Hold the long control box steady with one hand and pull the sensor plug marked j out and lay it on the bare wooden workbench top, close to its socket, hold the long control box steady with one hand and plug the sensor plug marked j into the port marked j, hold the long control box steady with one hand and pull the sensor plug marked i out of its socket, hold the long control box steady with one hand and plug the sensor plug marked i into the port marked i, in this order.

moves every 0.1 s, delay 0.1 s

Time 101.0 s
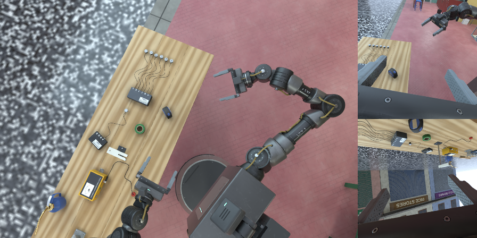C579 R551758341412543481525511404110e667735316 L490727250541537583589507454110e423737162

hold
B500500498
B500500491
B500500481
B500500470
R502500501 B500500461
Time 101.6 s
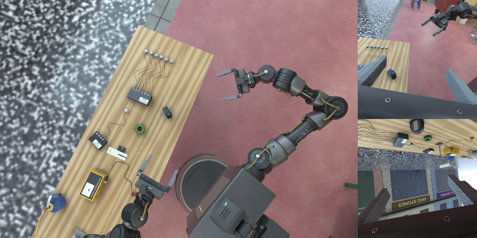C579 R555758342411543484522511403110e670735314 L492727253543537582587507451110e422737165

B500500453
R502500500 L501500501 B500500446
B500500438
B500500431
B500500425
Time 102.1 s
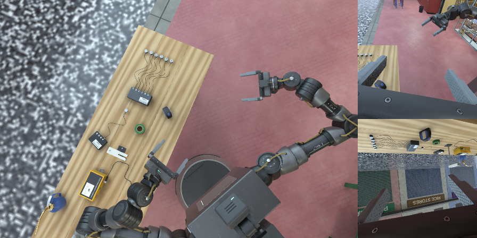C579 R584758342410543501504511401110e689735295 L504727266558537573576507436110e419737191

B500500422
B500500417
B500500415
R501500499 B500500415
B500500414
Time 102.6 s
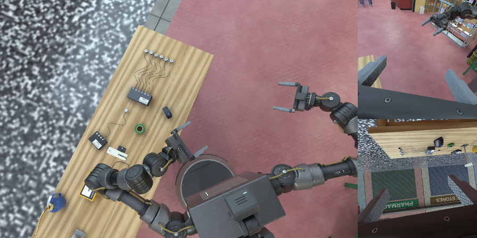C579 R626759332414543527475511404110e713735257 L528727282576537553555507416110e425737234

L501500499 B500500415
B500500415
B500500420
B500500424
R499499500 L499499500 B500500430
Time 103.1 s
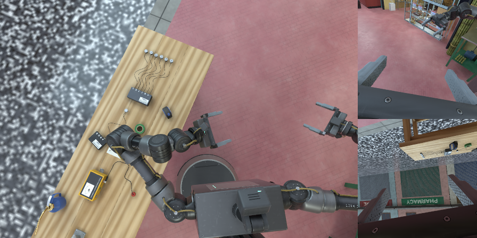C579 R665759309426543551448511415110e725735211 L557727290589537528528507404110e444737275

B500500434
B500500442
L499500500 B500500450
R499500501 B500500458
B500500467
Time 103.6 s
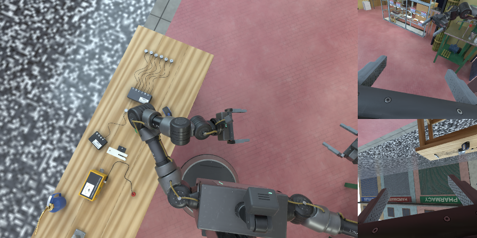C579 R687758286438543566431511428110e725735176 L577727291592537509507507400110e465737301

B500500476
B500500486
R498500501 L498500500 B501500495
B506500500
B515500501
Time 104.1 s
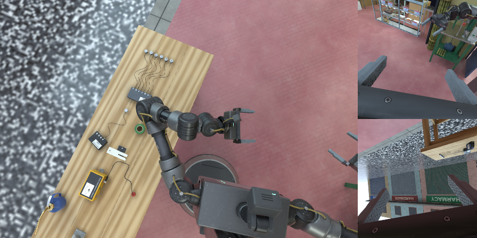C579 R692758279442543570427511433110e724735165 L583726290593537503501507400110e474737309

R500500502 B525500501
B534500501
B543500501
B550500501
B556500501
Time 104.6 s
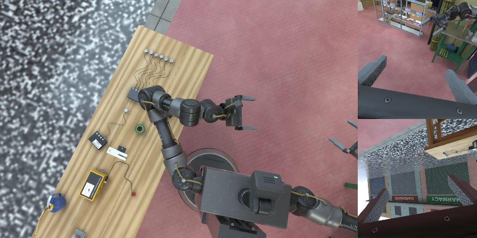C579 R695758295442543569427511433110e726735179 L586726306593537503501507400110e475737322

B562500501
B567500500
B571500500
B574500501
B575500501
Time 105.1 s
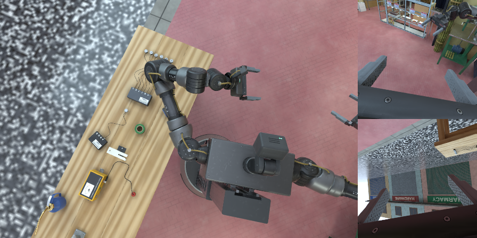C579 R700758328442543569427511432110e732735210 L591726339593537504501507400110e481737354

B574500501
B573500501
B570500501
B567500500
B562500500
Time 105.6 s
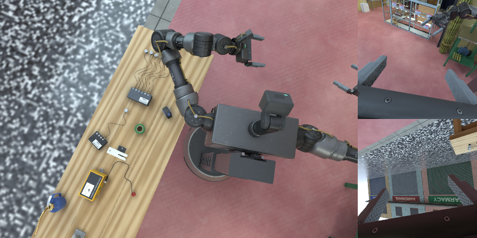C579 R707758366442543569427511432110e739735248 L598727376593537504501507400110e487737390

B556500501
B549500501
B541500500
B533500500
B523500500
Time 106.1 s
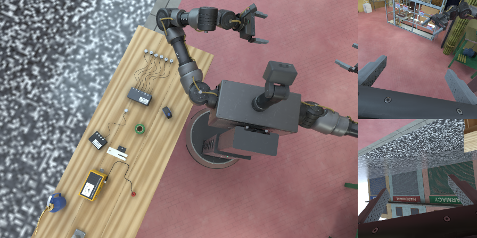C579 R711759392442543569427510432110e744735275 L602727402593537504501506400110e492737417

B514500500
B506500501
B501500504
B499500510
B499500517
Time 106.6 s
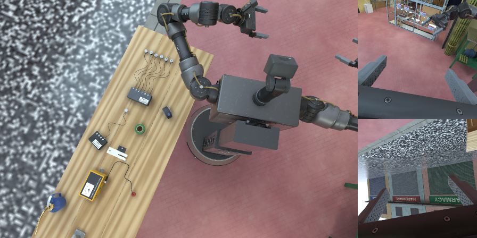C579 R712758397441543569428511432110e745735283 L602727407593537504502507400110e493737424

B500500524
R499500502 B500500530
L499500501 B500500536
B500500542
B500500549
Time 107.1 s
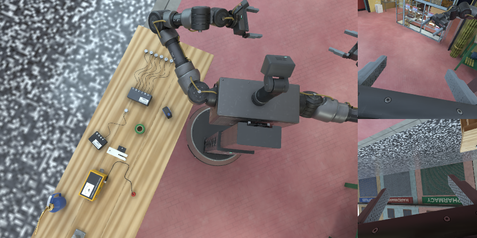C579 R702758409435543562435511425110e747735296 L593727407592537514512507401110e483737414

R499500501 L499500500 B500500554
B500500558
B500500563
B500500568
L499500499 B500500573
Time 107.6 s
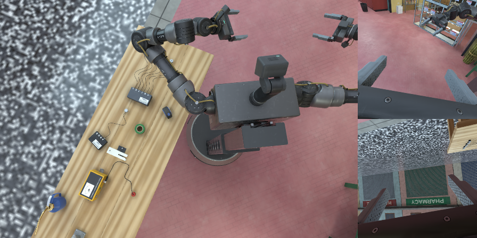C579 R679759430423543548452511413110e747735327 L572727406587537532532507406110e465737391

B500500577
B500500580
R499500500 B500500583
B500500585
B500500588
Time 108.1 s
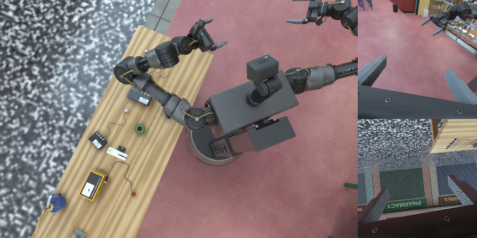C579 R642759450413543524478511403110e736735369 L546727396575537555557507418110e447737353

B500500589
R499499499 B500500590
B500500590
B500500590
B500500590
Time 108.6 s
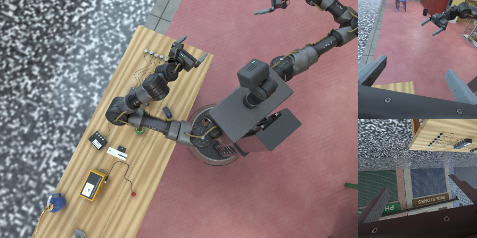C579 R595758458410543496510511401110e710735412 L521727378554537576580507440110e440737306

B500500590
B500500588
B500500586
B500500584
R501500500 B500500581
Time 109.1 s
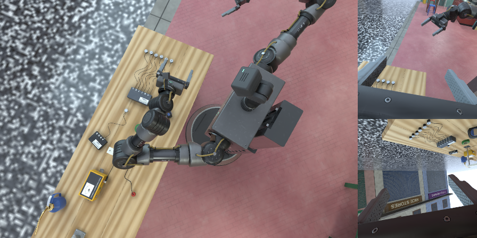C579 R549758452416543468540511409110e672735444 L503727353527537589595507468110e449737259

B500500578
B500500574
B500500569
B500500565
B500500561
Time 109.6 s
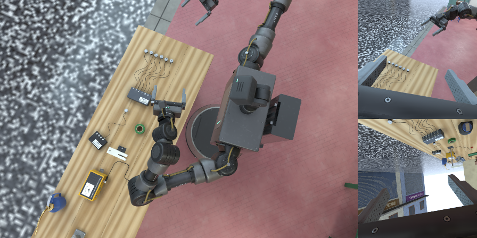C579 R513758436427543447562511423110e633735460 L495727328503537593600507494110e468737223

B500500555
B500500550
R501500501 B500500544
B500500537
B500500531
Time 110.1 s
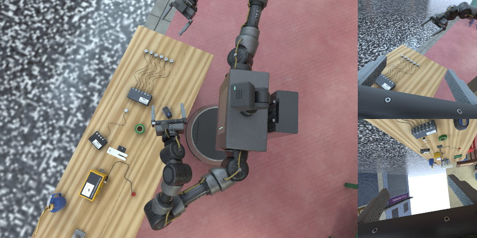C579 R491759420438543435575511435110e603735465 L493727310486537592599507512110e486737201

L500500501 B500500525
B500500519
R501500501 L500500501 B500500512
hold
hold
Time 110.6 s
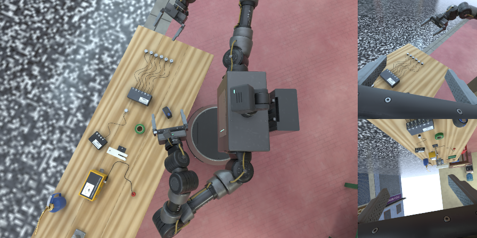C579 R483759413443543430580511441110e590735466 L493727303480537591598507519110e496737193

hold
R494503498496505497460 L496507502499499498460
R487507496491511494460 L490515504499498496460
R480511493486517491460 L484524508498496493460
R475514493483521488460 L480529510498495492460
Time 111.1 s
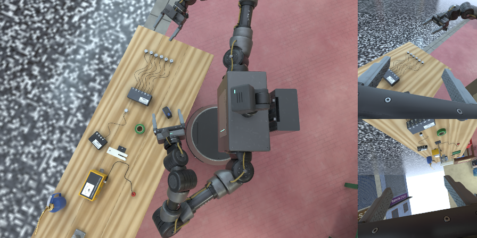C579 R481760412439541433574502433089e589736466 L491730305479539590598503521090e495738193

R474515493481523487460 L479533511497494491460
R474515493480523487460 L478534511497494491469
R475515492480524487460 L477535511497494490500
R475515491481523487474 L477536511497494490500
R477516490481523488500 L477536510496494490500
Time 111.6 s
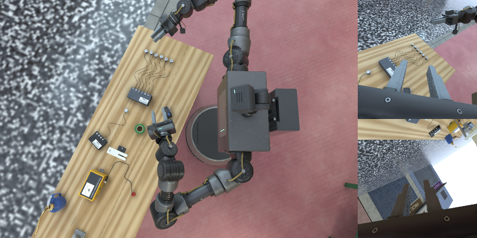C579 R468767408424537447541464416017e581742468 L480746310478546586595489530037e490746199

R480517489481523488500 L478535511496494490500
R483517487481524487500 L478534511497494490500
R486516485481524487500 L478535511497494491500
R487517484481523487500 L477535511497494491500
R490517482481523487500 L478535511497494491500
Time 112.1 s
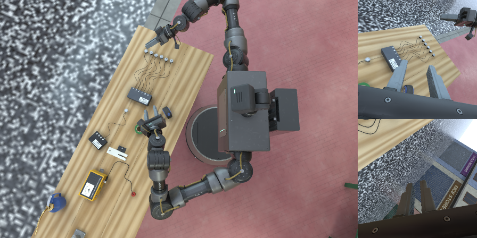C579 R459776402415541466497433426013e565752469 L469764315478555581588476540037e487755206

R492518480481524486500 L478536511497493490500
R494518479481524486500e428513479 L478535511497493490500
R495518478481524486500e427497475 L477535511497494490500
R496517478481523487500e434479472 L478534511497494490500
R497516478483522488500e441462470 L480532510497494491500
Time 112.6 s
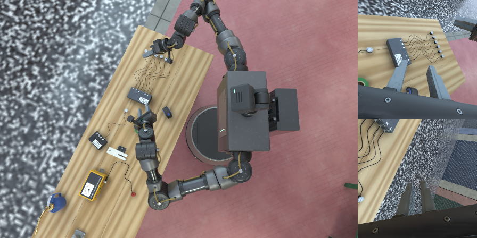C579 R456784392416552484457419460013e535761461 L458781321481562576579463550037e484763214

R498516481484520488500e452451470 L482530510497495492500
R498515480484520488500e458445467 L482529510497495493500
R499520480483522486500e461452463 L482533511497495493500
R498520476482523484500e463453459 L480531514498495493500
R500525474483523481500e468459458 L480535514498495492500
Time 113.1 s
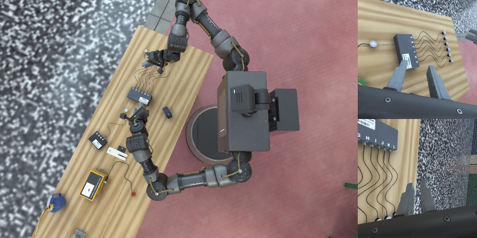C579 R455793381425566495434425502013e512740445 L448796326483568571568456558037e482768223

R501528472485521479500e474463461 L481535516498495493500
R503532470487518476500e477472461 L482534518498496494500
R504536470490513473500e478489466 L484533520498497496500
R505540470493507469500e476507468 L486532522
R506540472496503469500e475517470 L488529522
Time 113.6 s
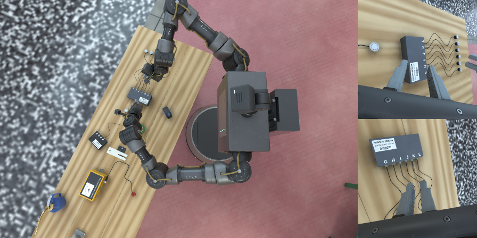C579 R456808367455589498417459538013e499725426 L439813335487572568559451564037e481773236

R506537474497500470500e476520469 L490525519
R506530478498499475500 L492519515
R505522483498499482500 L495513511
R504513490499499489500 L497508507
R502506496
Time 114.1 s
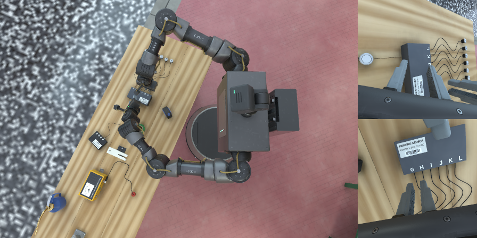C579 R458823357495600495408497539013e489733412 L435823342486572568559451564037e482776246

hold
R501500500500500500500
hold
R500500500 L500500500
R500503500 L501504502
R501506500 L502509505
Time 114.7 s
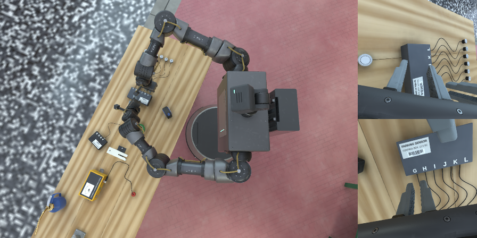C579 R458824356498600495408500538013e488735410 L435824343486572568559451564037e482777247

R501509501 L503513506
R501509501 L503513507
R501512501 L503513506
R501514500 L503513504
R500515500 L502511503
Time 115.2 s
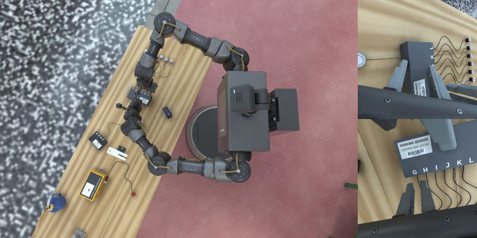C579 R459829357498600495408500538013e487737410 L436830346486572568559451564037e483780249

R499514500 L501509502
R500514500 L500508502
R501512500 L500509501
R501510500 L500512501
R500508501 L499517501
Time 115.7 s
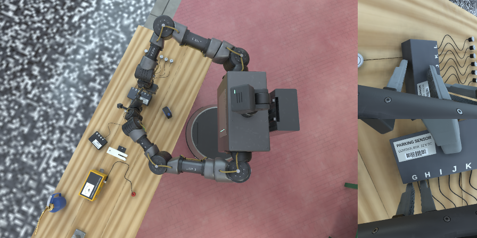C579 R459835356498600495408500538013e486742410 L436833347486571569559451563038e483782250

R499506501 L499520501
R498504502 L499523502
hold
hold
L500523497
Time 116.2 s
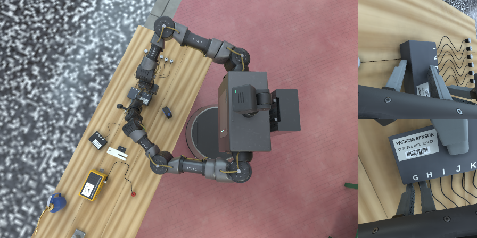C579 R460837357498600495408500538013e486744410 L436834348486569571559448561040e484784251

hold
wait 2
R497502500
R495502501
R494503501
hold
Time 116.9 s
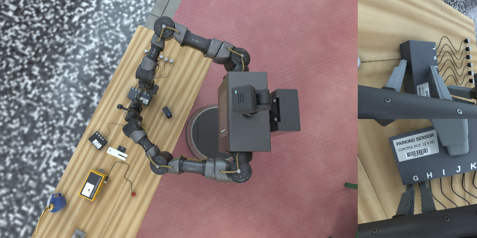C579 R459837357497600495408500538013e486744410 L436834348486568572559447561040e484784250

hold
hold
R497504500 L499524497
R496507499 L499526497
R495508499 L499527497
R495508499
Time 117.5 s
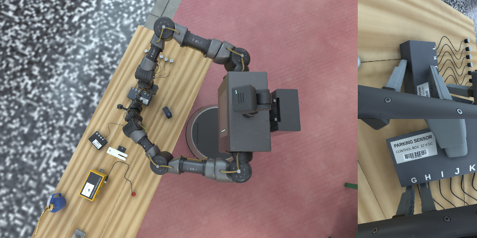C579 R459838356497600495408499538013e485745409 L436834348486568572559447561040e484784250

R496506500 L500528497
R497505501
hold
R497503501
hold
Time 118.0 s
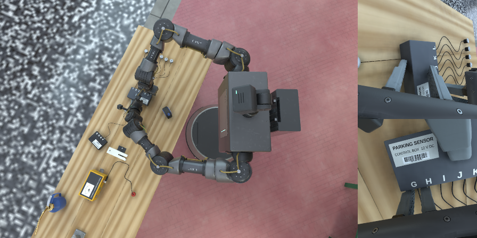C579 R458840356497600495408499538013e485746408 L436834348486567573559447560040e484785250

hold
hold
hold
R496503501
hold
hold
hold
R497502501500500499488
Re500495499
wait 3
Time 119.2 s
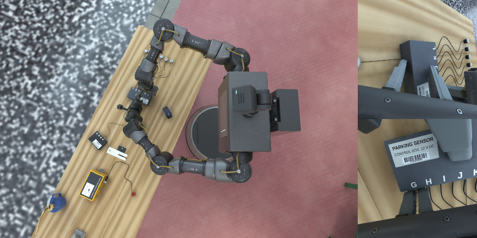C579 R458840356498600495408500538006e485745408 L436834348486567573559447560040e484785250

hold
R496503502
R497503503
R498503505
R499503507
R499503509 L500528497492500500507
R500502511
R501503513
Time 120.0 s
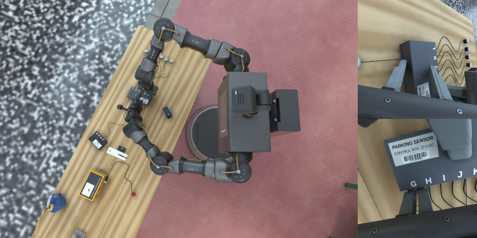C579 R459840356498600494408500538006e485746409 L436834348486567573559446560040e484785250

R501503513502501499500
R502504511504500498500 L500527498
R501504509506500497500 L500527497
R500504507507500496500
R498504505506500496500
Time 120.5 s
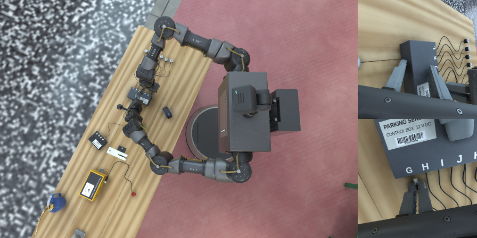C579 R461841362499600500408499538006e486745410 L436834348487567573559447560040e484785250

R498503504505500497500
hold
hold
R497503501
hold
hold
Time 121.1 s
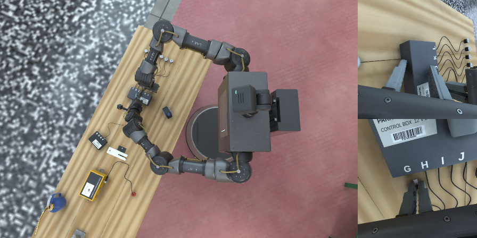C579 R461841363503600507408500539006e484744406 L436834348486567573559447560040e484785250

hold
R497503501500500500510
R497503501500500500508
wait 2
R497502501
R497499501499500500500
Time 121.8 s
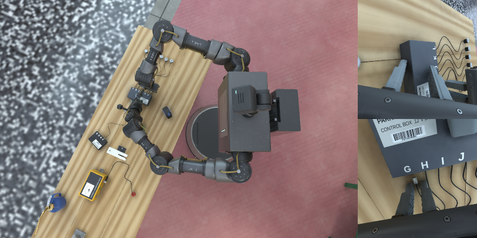C579 R461841363502600507408499539014e484744406 L436834348486567573559447560040e484785250

R497496501498500500500
R497491500497500500500
R496489500497500501500
R496488500496500501500
R497491500496500501500
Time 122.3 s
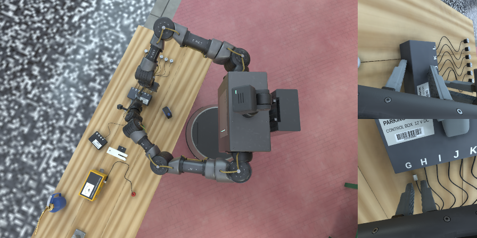C579 R461837363501600504408500539014e486742408 L436834348486567573559447560040e484785250

R497495500
hold
hold
hold
hold
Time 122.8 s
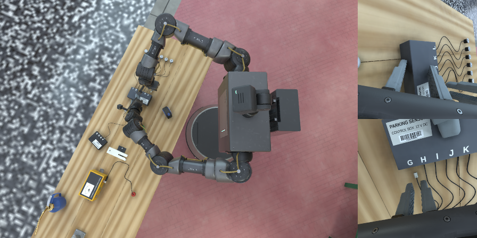C579 R461834362500600500408500539014e487741411 L436834348487567573559447560040e484785250

hold
hold
R497504501
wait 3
R497508501500499499500
R497515501500498499500
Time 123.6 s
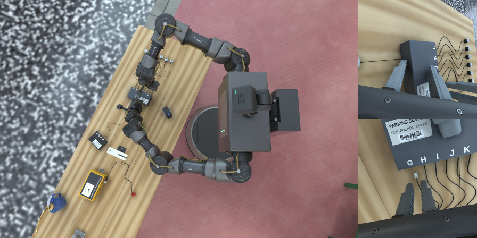C579 R461834362500600500408500539014e487741411 L436834348486567573559447560040e484785250

R497518501
R497516501500499500500
R497512501
R497509501
R496506501
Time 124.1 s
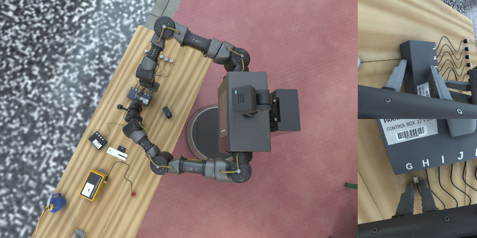C579 R461840363500600501407500537014e486745411 L436834348487567573559447560040e484785250

hold
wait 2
R497503501499500499486
hold
hold
R498502500500500500500
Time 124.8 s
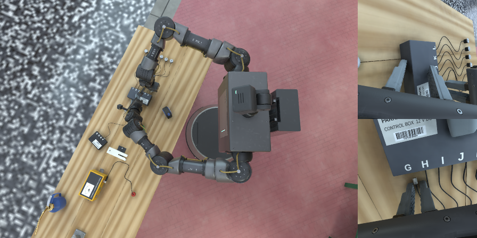C579 R461841363500600500407500537007e486746411 L436834348486567573559447560040e484785250

hold
R497503501
R496502501
R497500501
R497497501
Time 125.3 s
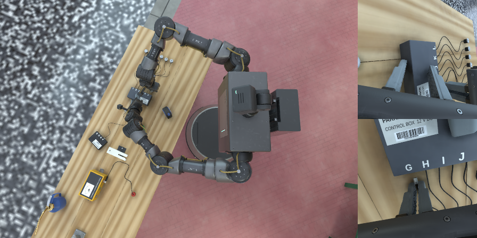C579 R461841362500600500407500537006e486746411 L436834348486567573559447560040e484785250

R497494501
R493492503498501500500e503491505
R485491505493502502500e508493516
R476494509492502503500e508496516
R469499512
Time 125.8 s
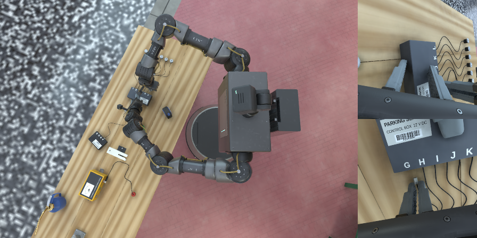C579 R459837363499600497407500538006e487743413 L436834348486567573559447560040e484784250

R467502511
R470503509
R479503507
R488503505
hold
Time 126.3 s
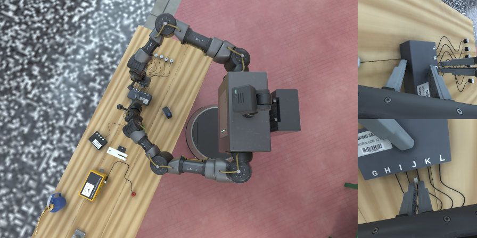C579 R447836367497600492408500539006e487743413 L436834348487567573559446560040e484784250

hold
hold
R495503496500501499500
R493503492
R492503491
R494503495
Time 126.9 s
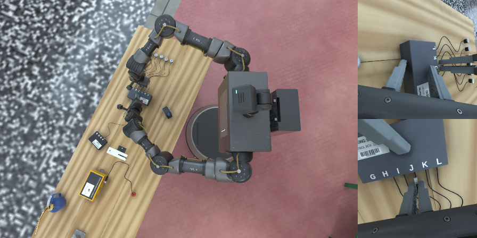C579 R446836366497600493408500539006e486744411 L436834348486567573559447560040e484784250

R495503497
R495503498
R495503498
R495503498
R495503497
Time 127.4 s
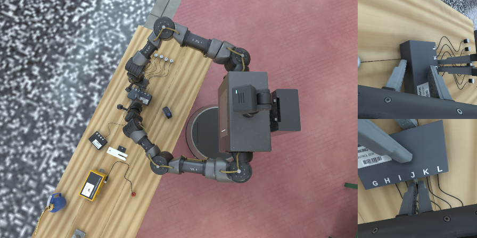C579 R445836364497600493408500539006e486744409 L436834348486567573559447560040e484784250

R494503496
hold
hold
hold
R494503494 L500528499
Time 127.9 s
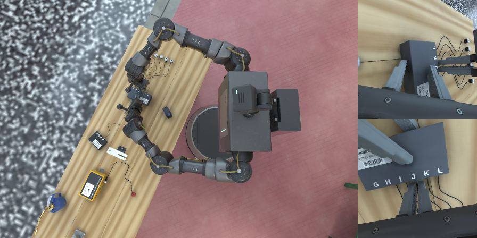C579 R444836363498600493408500539006e485744408 L436834348486567573559447561040e484784250

R493503492 L501528500
R492503490497500500500
R492503490496500501500 L501528501
R493503492499500500500
R494503493502500499500
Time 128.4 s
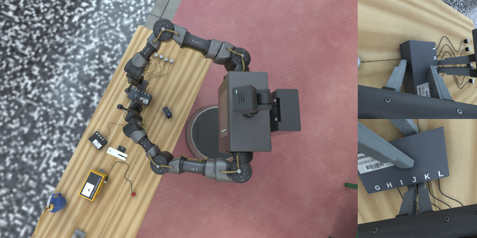C579 R444836362497600493408500540006e485744407 L436834348486568572559447561040e484784250

R494503493500499499500
R494503493497499501500
R495503496 L501528500
R496503499 L500528499
R497503500 L500528498
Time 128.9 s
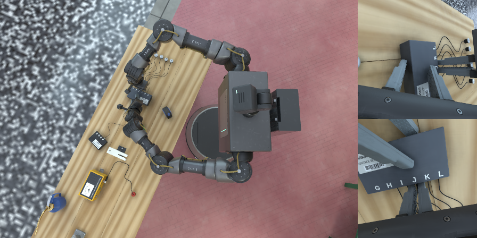C579 R444836362498600494408500540006e484744406 L436834348486568572559447561040e484784250

R497503501 L499528497
hold
R497503502 L500527497
hold
hold
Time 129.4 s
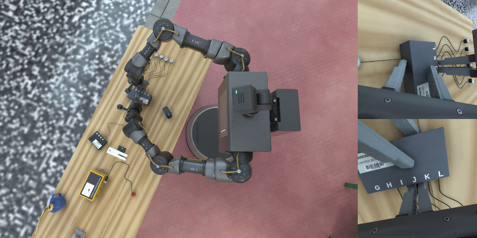C579 R444836362497600493408500539006e485744407 L436834348486567573559447560040e484784250

R497503502500500499510
R497503502500500499506
hold
hold
R497502501
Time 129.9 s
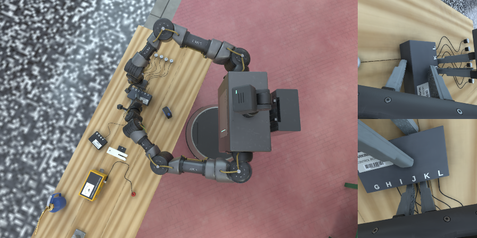C579 R444836362498600493408501539012e485744407 L436834348486567573559447560040e484784250

R497499500
R497495501
R493491503501500499500
R489489506502499499500
R480493509
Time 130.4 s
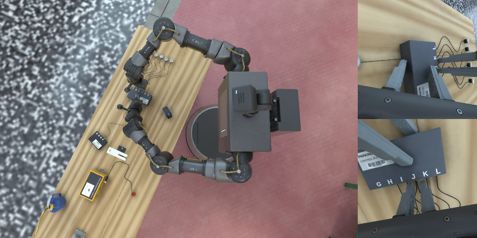C579 R443833363498600494408500539012e485743407 L436834348486567573559447561040e484784250

R475499511
R475504511 L499528497
R482508507
R489510505
R494512502
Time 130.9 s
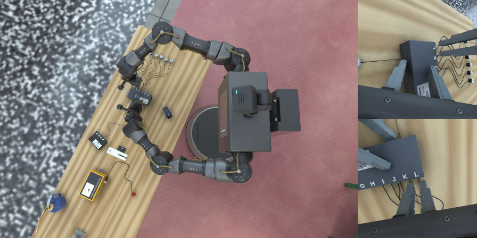C579 R435832367498600495408500538012e483742403 L436834348487567573559446560041e484784250

R496514501
R496515500e498505495
R496513500
R496510500
hold
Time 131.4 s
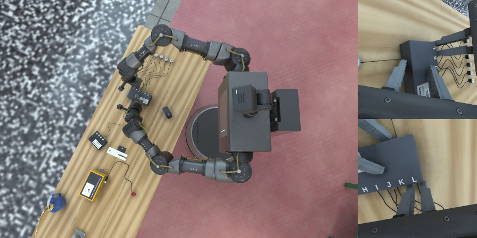C579 R434837366498600495408500538012e483744401 L436834348487567573559446560041e484784250

hold
hold
R497506501
R496509500
R496511500
R496510500
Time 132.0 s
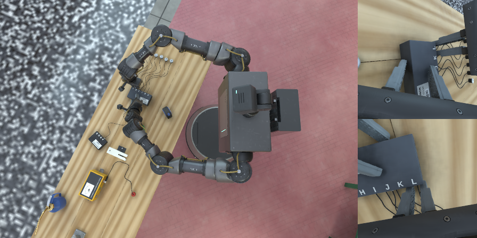C579 R434838366498600495408500539012e483746401 L436834348487567573559446560041e484784250

R497508501
R497506501
hold
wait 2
R497503501500500500488
hold
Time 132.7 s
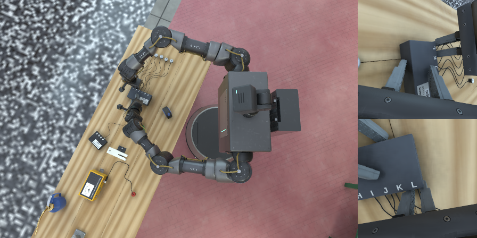C579 R434840366498600495408500538012e482747400 L436834348487567573559446560041e484784250

hold
R496504501500500499500
hold
hold
R497503501
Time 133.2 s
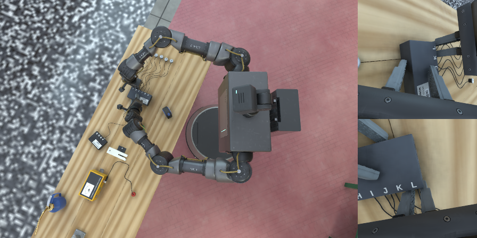C579 R434840366498600495408500538011e482747400 L436834348487567573559446560041e484784250

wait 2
R497503502
R498503503
R498503504
R499503506
R500503508
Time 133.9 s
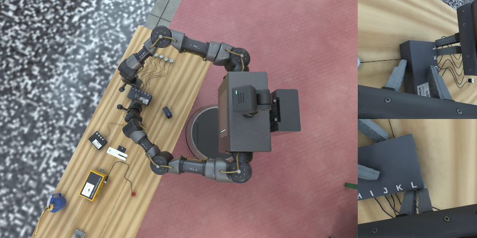C579 R434840366498600495408500538006e482747401 L436834348487567573559446560041e484784250

R501503509
R501503511 L500527497
R500500508
R498496504
R497492501
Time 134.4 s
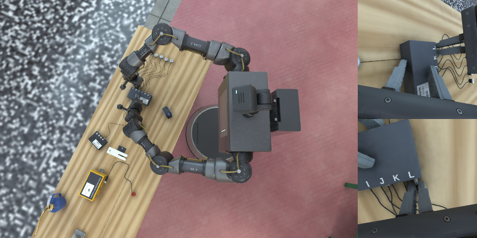C579 R436840370498600495408500539006e483747404 L436834348486567573559447560040e484784250

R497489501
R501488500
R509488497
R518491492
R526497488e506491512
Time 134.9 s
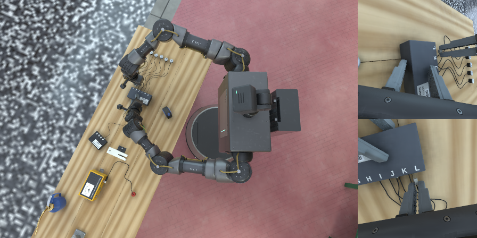C579 R439833369498600495408500538006e485743406 L436834348487567573559447560040e484784250

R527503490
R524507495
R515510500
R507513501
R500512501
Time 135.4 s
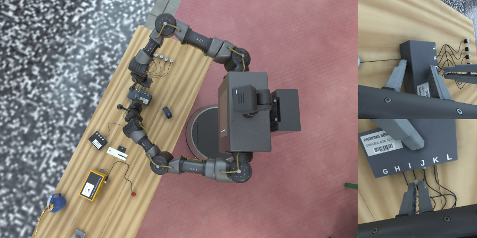C579 R451834365498600495408500539007e487741412 L436834348486567573559447560040e484784250

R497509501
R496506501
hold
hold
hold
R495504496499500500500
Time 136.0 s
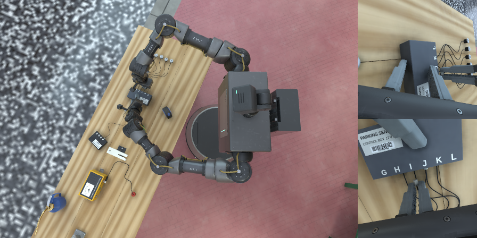C579 R451836365498600495408500538007e487743412 L436834348486567573559447560040e484784250

R493506491499499501500
R492506490
R493504493
R495502496
R496502498
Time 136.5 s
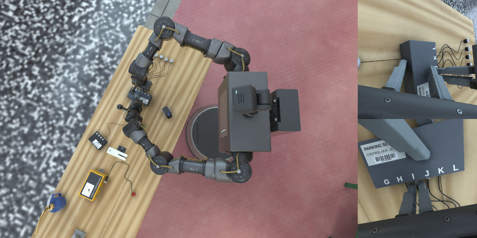C579 R449837362497600494407499538007e486744410 L436834348487567573559447560040e484784250

R496503498
R495503498
R495503497
R495503496
hold
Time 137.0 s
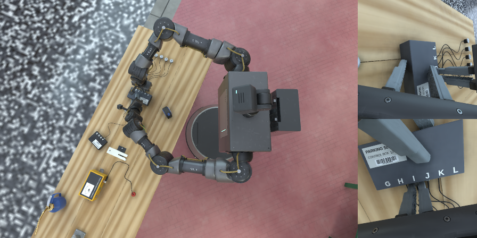C579 R449837361497600495407499538007e485744408 L436834348486567573559447561040e484784250

L500528497
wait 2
R494503495 L500527498
R493502492 L501527500
R493502491497500501500
R492502490 L501528501
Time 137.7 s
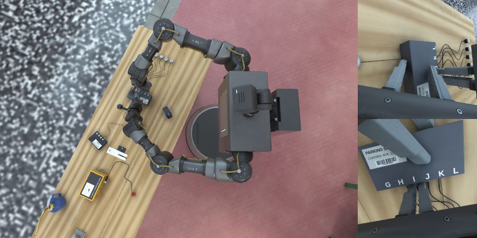C579 R449837360497600496408499538007e485744407 L436834348486568572559447561040e484784250

R493502492498500500500
R494502494502499499500
R494502493500499499500
R494502494
R495502495496500501500 L501528500
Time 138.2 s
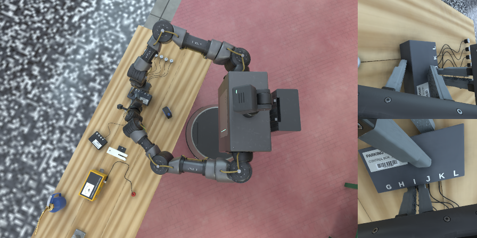C579 R449837360498600498408499538007e484744405 L436834348486568572559447561040e484784251

R495502498 L500528498
R496502499
R496502500 L500528497
hold
hold
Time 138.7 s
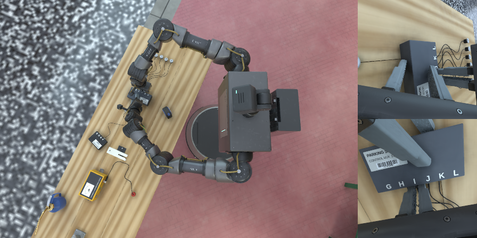C579 R449837360497600495408499538007e485744407 L436834348486567573559447560041e484784250

R496502498498500501500 L500527499
R495502496496500501500 L501527500
R494502495494500502500 L501527501
R494502494494500502500
R493502493494499502500
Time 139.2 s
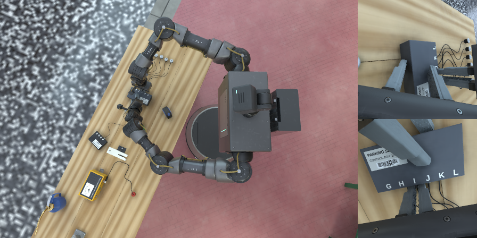C579 R449837360496600492408499538007e485745409 L436834348486568572559447561040e484784250

R493502493495499502500
R493502493498499500500
R494502493503500498500
R494502493506500497500
R494502493506500497500
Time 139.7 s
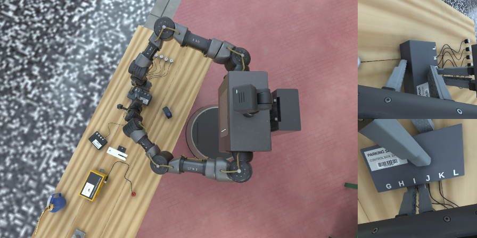C579 R449837360497600493408499538007e486745409 L436834348486568572559447561040e484784250

R494502493505499498500
R494502493503499498500
R493502493498499500500
R493503492494499502500
R493503492492500503500
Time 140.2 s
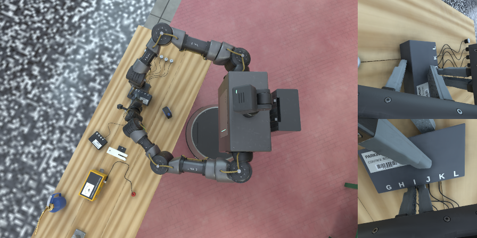C579 R449837360500600501408500538007e483744401 L436834348486568572559447561040e484784251

R493503492492500503500 L501528501
R495503495e504498510 L501528499
R496502498497499501500e502497504 L500528497
R496502499
R496502499
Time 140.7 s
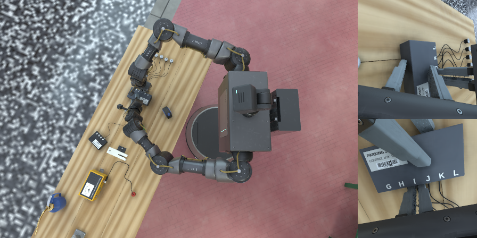C579 R449837360497600495408499538007e485744407 L436834348486567573559447561041e484784250

hold
hold
R498502503
R500502507 L500527497
R500502509
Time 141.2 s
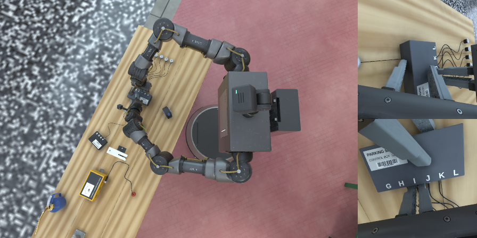C579 R449837360497600494407499538007e485744407 L436834348487567573559446560041e484784250

R500502508
R500503509
R501503511
R501503509
hold
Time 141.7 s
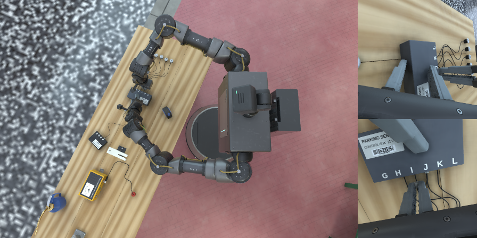C579 R450837364497600494407499538007e487744412 L436834348486567573559447560041e484784250

hold
hold
R496503500
R496503500500500499500
R496498501
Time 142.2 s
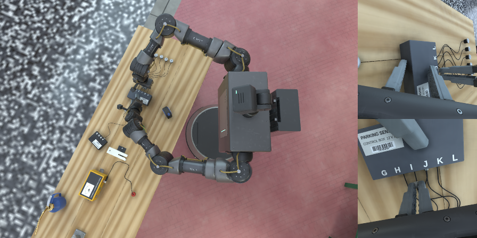C579 R451837365497600494407499538007e487744413 L436834348486567573559447561041e484784250

R496489501
R491485503
R482490507
R474497511
R471501512
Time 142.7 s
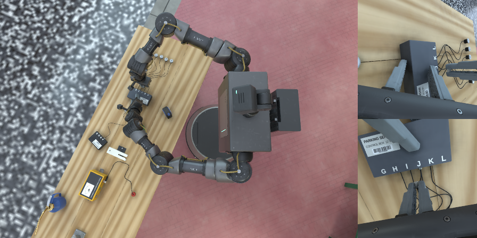C579 R447831366497600494407500538007e487741412 L436834348486567573559447561041e484784250

R472504512501500499500
R474506512504500498500
R480511512508501497500
R488516509512501495500
R495521506512501494500
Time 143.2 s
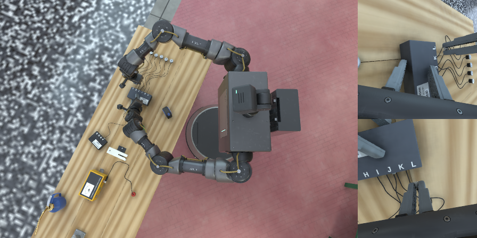C579 R437833371500600501408500538007e484742404 L436834348486567573559447561041e484784250

R498521503508500496500
R498518503504500498500
R498513502 L500527497
R497509501
R497506500
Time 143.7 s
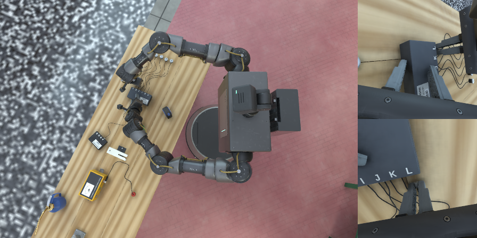C579 R437840373505599511408500539007e481746393 L436834348486567573559447561041e484784250

R497505501
R497504501
hold
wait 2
R497503501500500500510
R497503501500500500508
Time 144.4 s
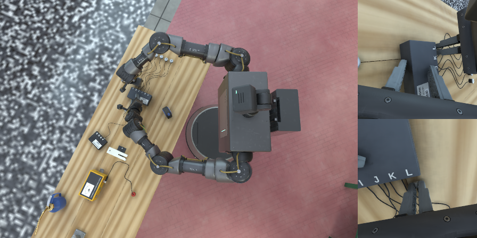C579 R437841372505599511408500539007e481747393 L436834348486567573559447560041e484784250

hold
hold
hold
hold
R497501501499500499500
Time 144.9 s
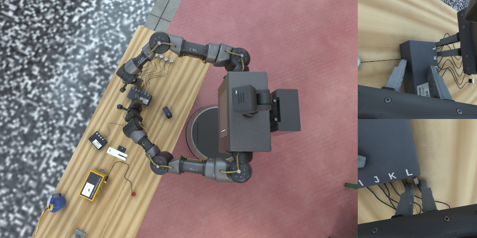C579 R437841372504599511408500539015e481747394 L436834348486567573559447560041e484784250

R497498501497500500500
R497494501496500501500e504490512
R497491500495500502500
R497489500495500502500
R496489499494500502500
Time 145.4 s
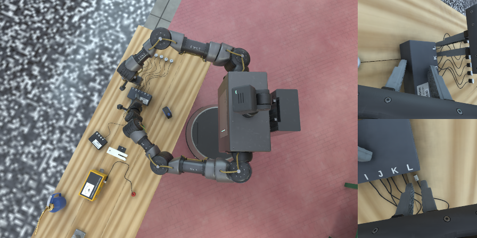C579 R437837372502600506408500539015e482744397 L436834348486567573559447560041e484785250

R496493500495500501500
hold
hold
hold
hold
R497509502499494500500
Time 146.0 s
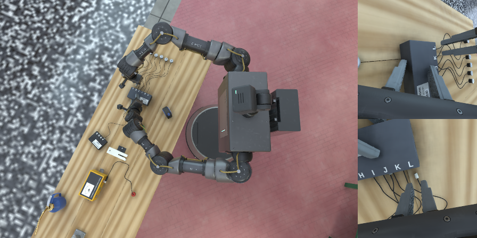C579 R437834372500600501408500539015e483742402 L436834348486567573559447560041e484785250

R496514503499489500500
R496519503500489500500
R496519501500493499500
R497516501500496499500
R497511501
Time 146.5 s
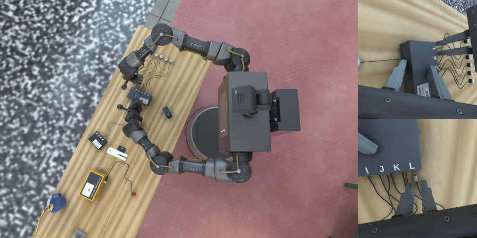C579 R436839372500600500404500527015e483745402 L436834348486567573559447560041e484785250

hold
R497505501
hold
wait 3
R497503502500501500500
hold
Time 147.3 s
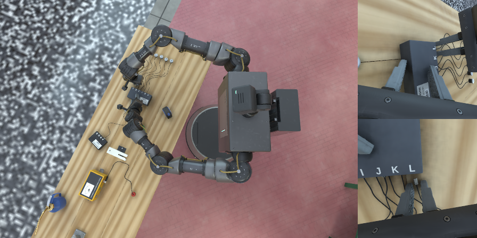C579 R436841372500600500403500525015e483746402 L436834348486567573559447560041e484785250

hold
hold
R497503501500500499486
hold
hold
hold
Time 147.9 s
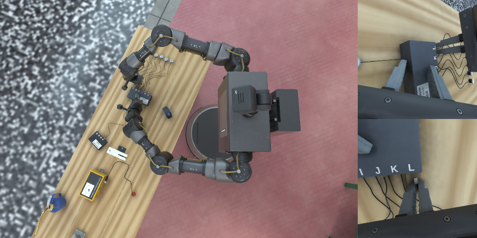C579 R436841373500600500403500526007e483746402 L436834348486567573559447560041e484785250

hold
R497501500
R497499500
R497496501
R497494501499500500500
R497493501497504501500
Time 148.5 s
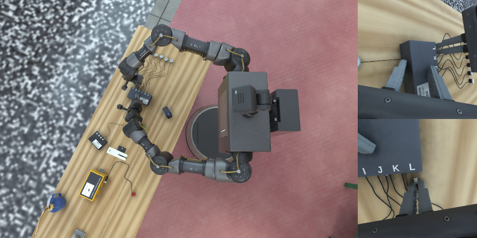C579 R436839373500600500403500526006e483745402 L436834348486567573559447560041e484785250

R498494501495507501500
R498495501493510501500
R498494500493510501500
R499492494495507501500
R501491488
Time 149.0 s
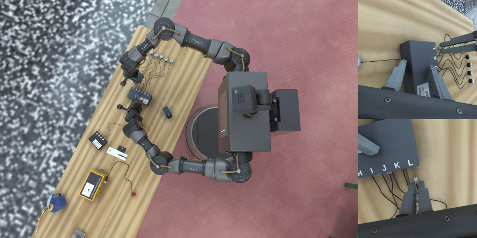C579 R437835372497600492408500538006e486744409 L436834348486567573559447560041e484785250

R509494486
R518500487e503492505
R523502490e505494510
R523503491
R519506495
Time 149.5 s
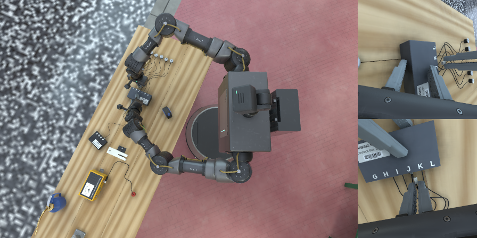C579 R445832366496600491408500539006e487741412 L436834348486567573559447560041e484784250

R514509499
R506511502
R501512502
R497511501
R497509501
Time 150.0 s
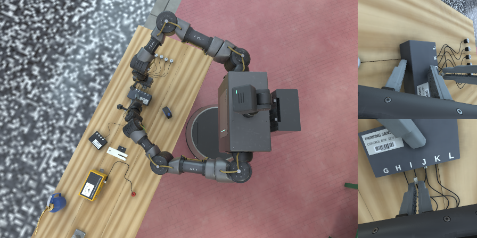C579 R451835365496600491408500539006e488743415 L436834348486567573559447560041e484784250

hold
hold
hold
R495502497501500499500
R493502493502501499500
R493502492
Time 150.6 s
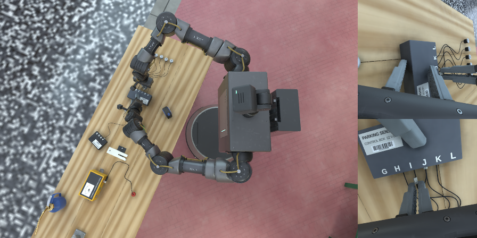C579 R451836365497600491408500539006e488744415 L436834348486567573559447560041e484784250

R494503495
R495503498
R496503498
R496503497
R495503498
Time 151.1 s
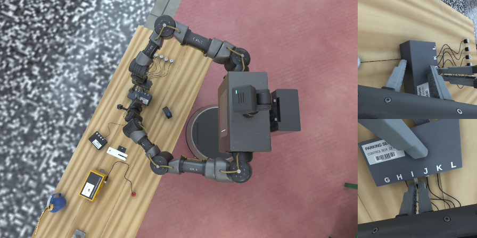C579 R450836362497600493408500540006e486744411 L436834348486567573559447560041e484784250

R495503497
R495503497
R495503497
hold
hold
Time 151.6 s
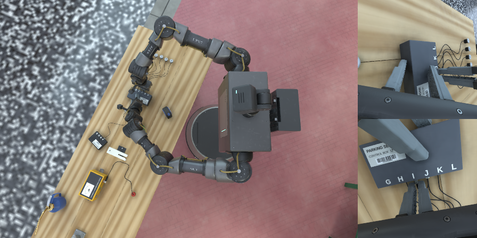C579 R449836361497600493408500540006e486744410 L436834348486567573559447561041e484784250

R494503495 L500527498
R493503492 L501527500
R492503490498499501500
R492504490496499501500 L501528501
R492503492499499500500
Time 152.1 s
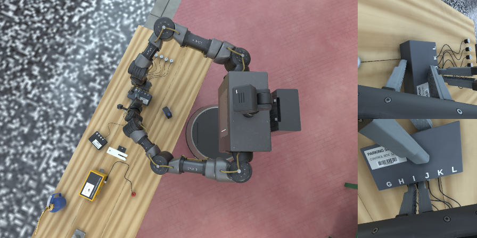C579 R449836360497600494408500540006e485744408 L436834348486568572559447561040e484784250

R493503493501500499500
hold
R493503494497500501500
R494503496 L501528500
R495503499 L500528499
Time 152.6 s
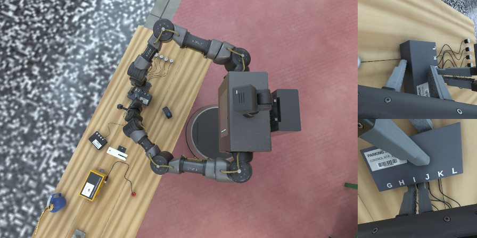C579 R449836360498600495408500540006e485744406 L436834348486568572559447561040e484784251

R496503500 L500528498
R496503501 L500528497
R497503501
R497503502
hold
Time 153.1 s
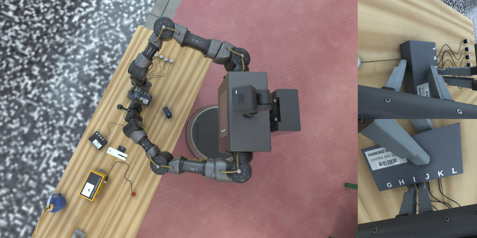C579 R449836360497600493408500540006e485744409 L436834348486567573559447560041e484784250

hold
R497503502500500500510
R497503502500500500506
hold
R496503501500500499500
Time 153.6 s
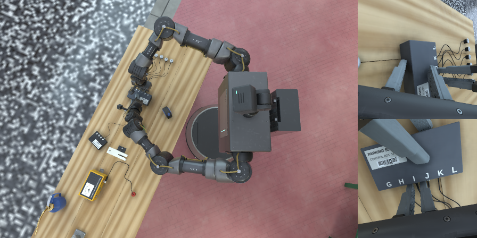C579 R449836360496600493408499540012e486744410 L436834348486567573559447560041e484784250

R497501501
R497498501
R497491502501500499500
R497485503503499498500
R498481503505499497500
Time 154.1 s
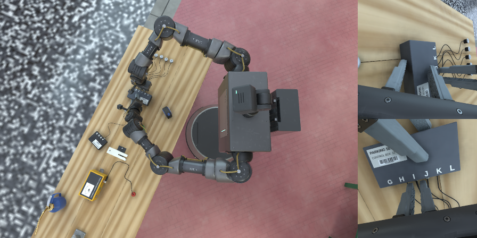C579 R449833361497600494408500540012e486743409 L436834348486567573559447560041e484784250

R499482504505499497500e499480489
R498487504504500498500
R497495503
hold
hold
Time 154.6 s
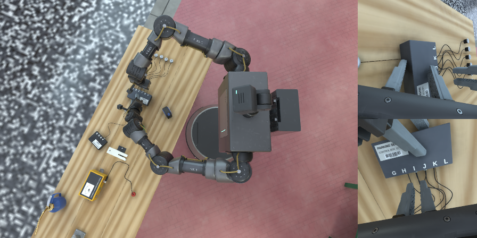C579 R449826362499600500408499539012e486736406 L436834348486567573559447560041e484784250

hold
R496499504500499503540 L500519498494500500500
R494495508500499507540 L500511498497500500500
R493489512500500512540 L500504499498500500500
R494485514500501516540 L500496499499500500500
R495482515501500518529 L499485497499500501500
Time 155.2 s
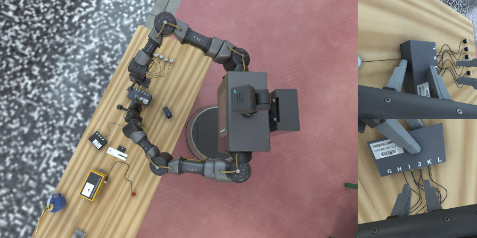C579 R448824364491600500408492539032e488734410 L436834347487567573559446560038e484785249

R495481516501500519500 L499472495
R495481515501500518500 L503462491
R495481515500500519500 L508458487
R496482515500500518500 L510456485
R496482515501500518500 L512457485
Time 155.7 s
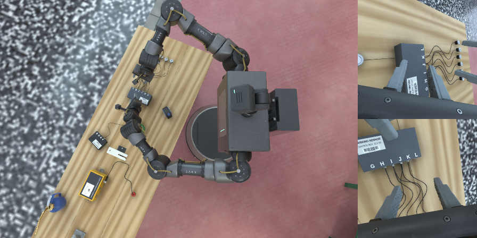C579 R445814372461592501415464539061e495730423 L437820344486568572559447561037e482779244

R496482514501500517500 L512460487
R497484512501500515500e512497515 L511466488
R498488509500500511500e510497511 L508475491
R498492506500500508500 L505483493
R499497503 L503492497
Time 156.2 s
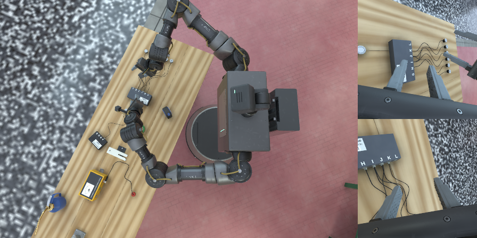C579 R443806378438579501428443538061e502729431 L442802338486567572559447561037e481770236

L501497499
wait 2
R500500500
hold
R501499499
R503498499
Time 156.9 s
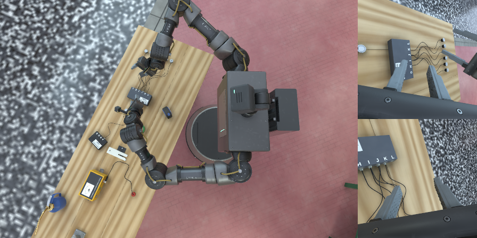C579 R443805379436577501430440538061e503729433 L443800337486568572559447561037e481769235

hold
hold
hold
hold
hold
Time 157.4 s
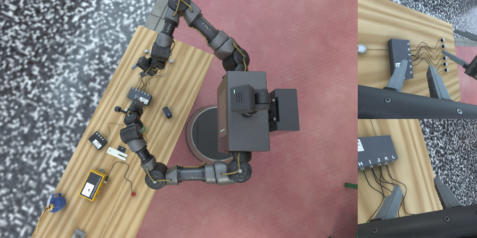C579 R444804379436577501430440538061e503728433 L443800337486568572559447561037e481769235

hold
hold
hold
hold
hold
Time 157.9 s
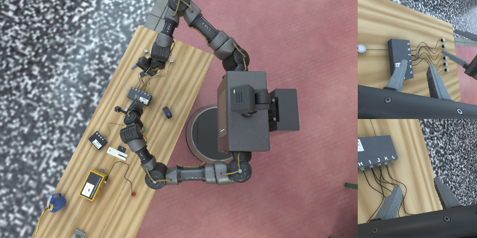C579 R444804379436577501430440538061e503728433 L443800337486568572559447561037e481769235

done
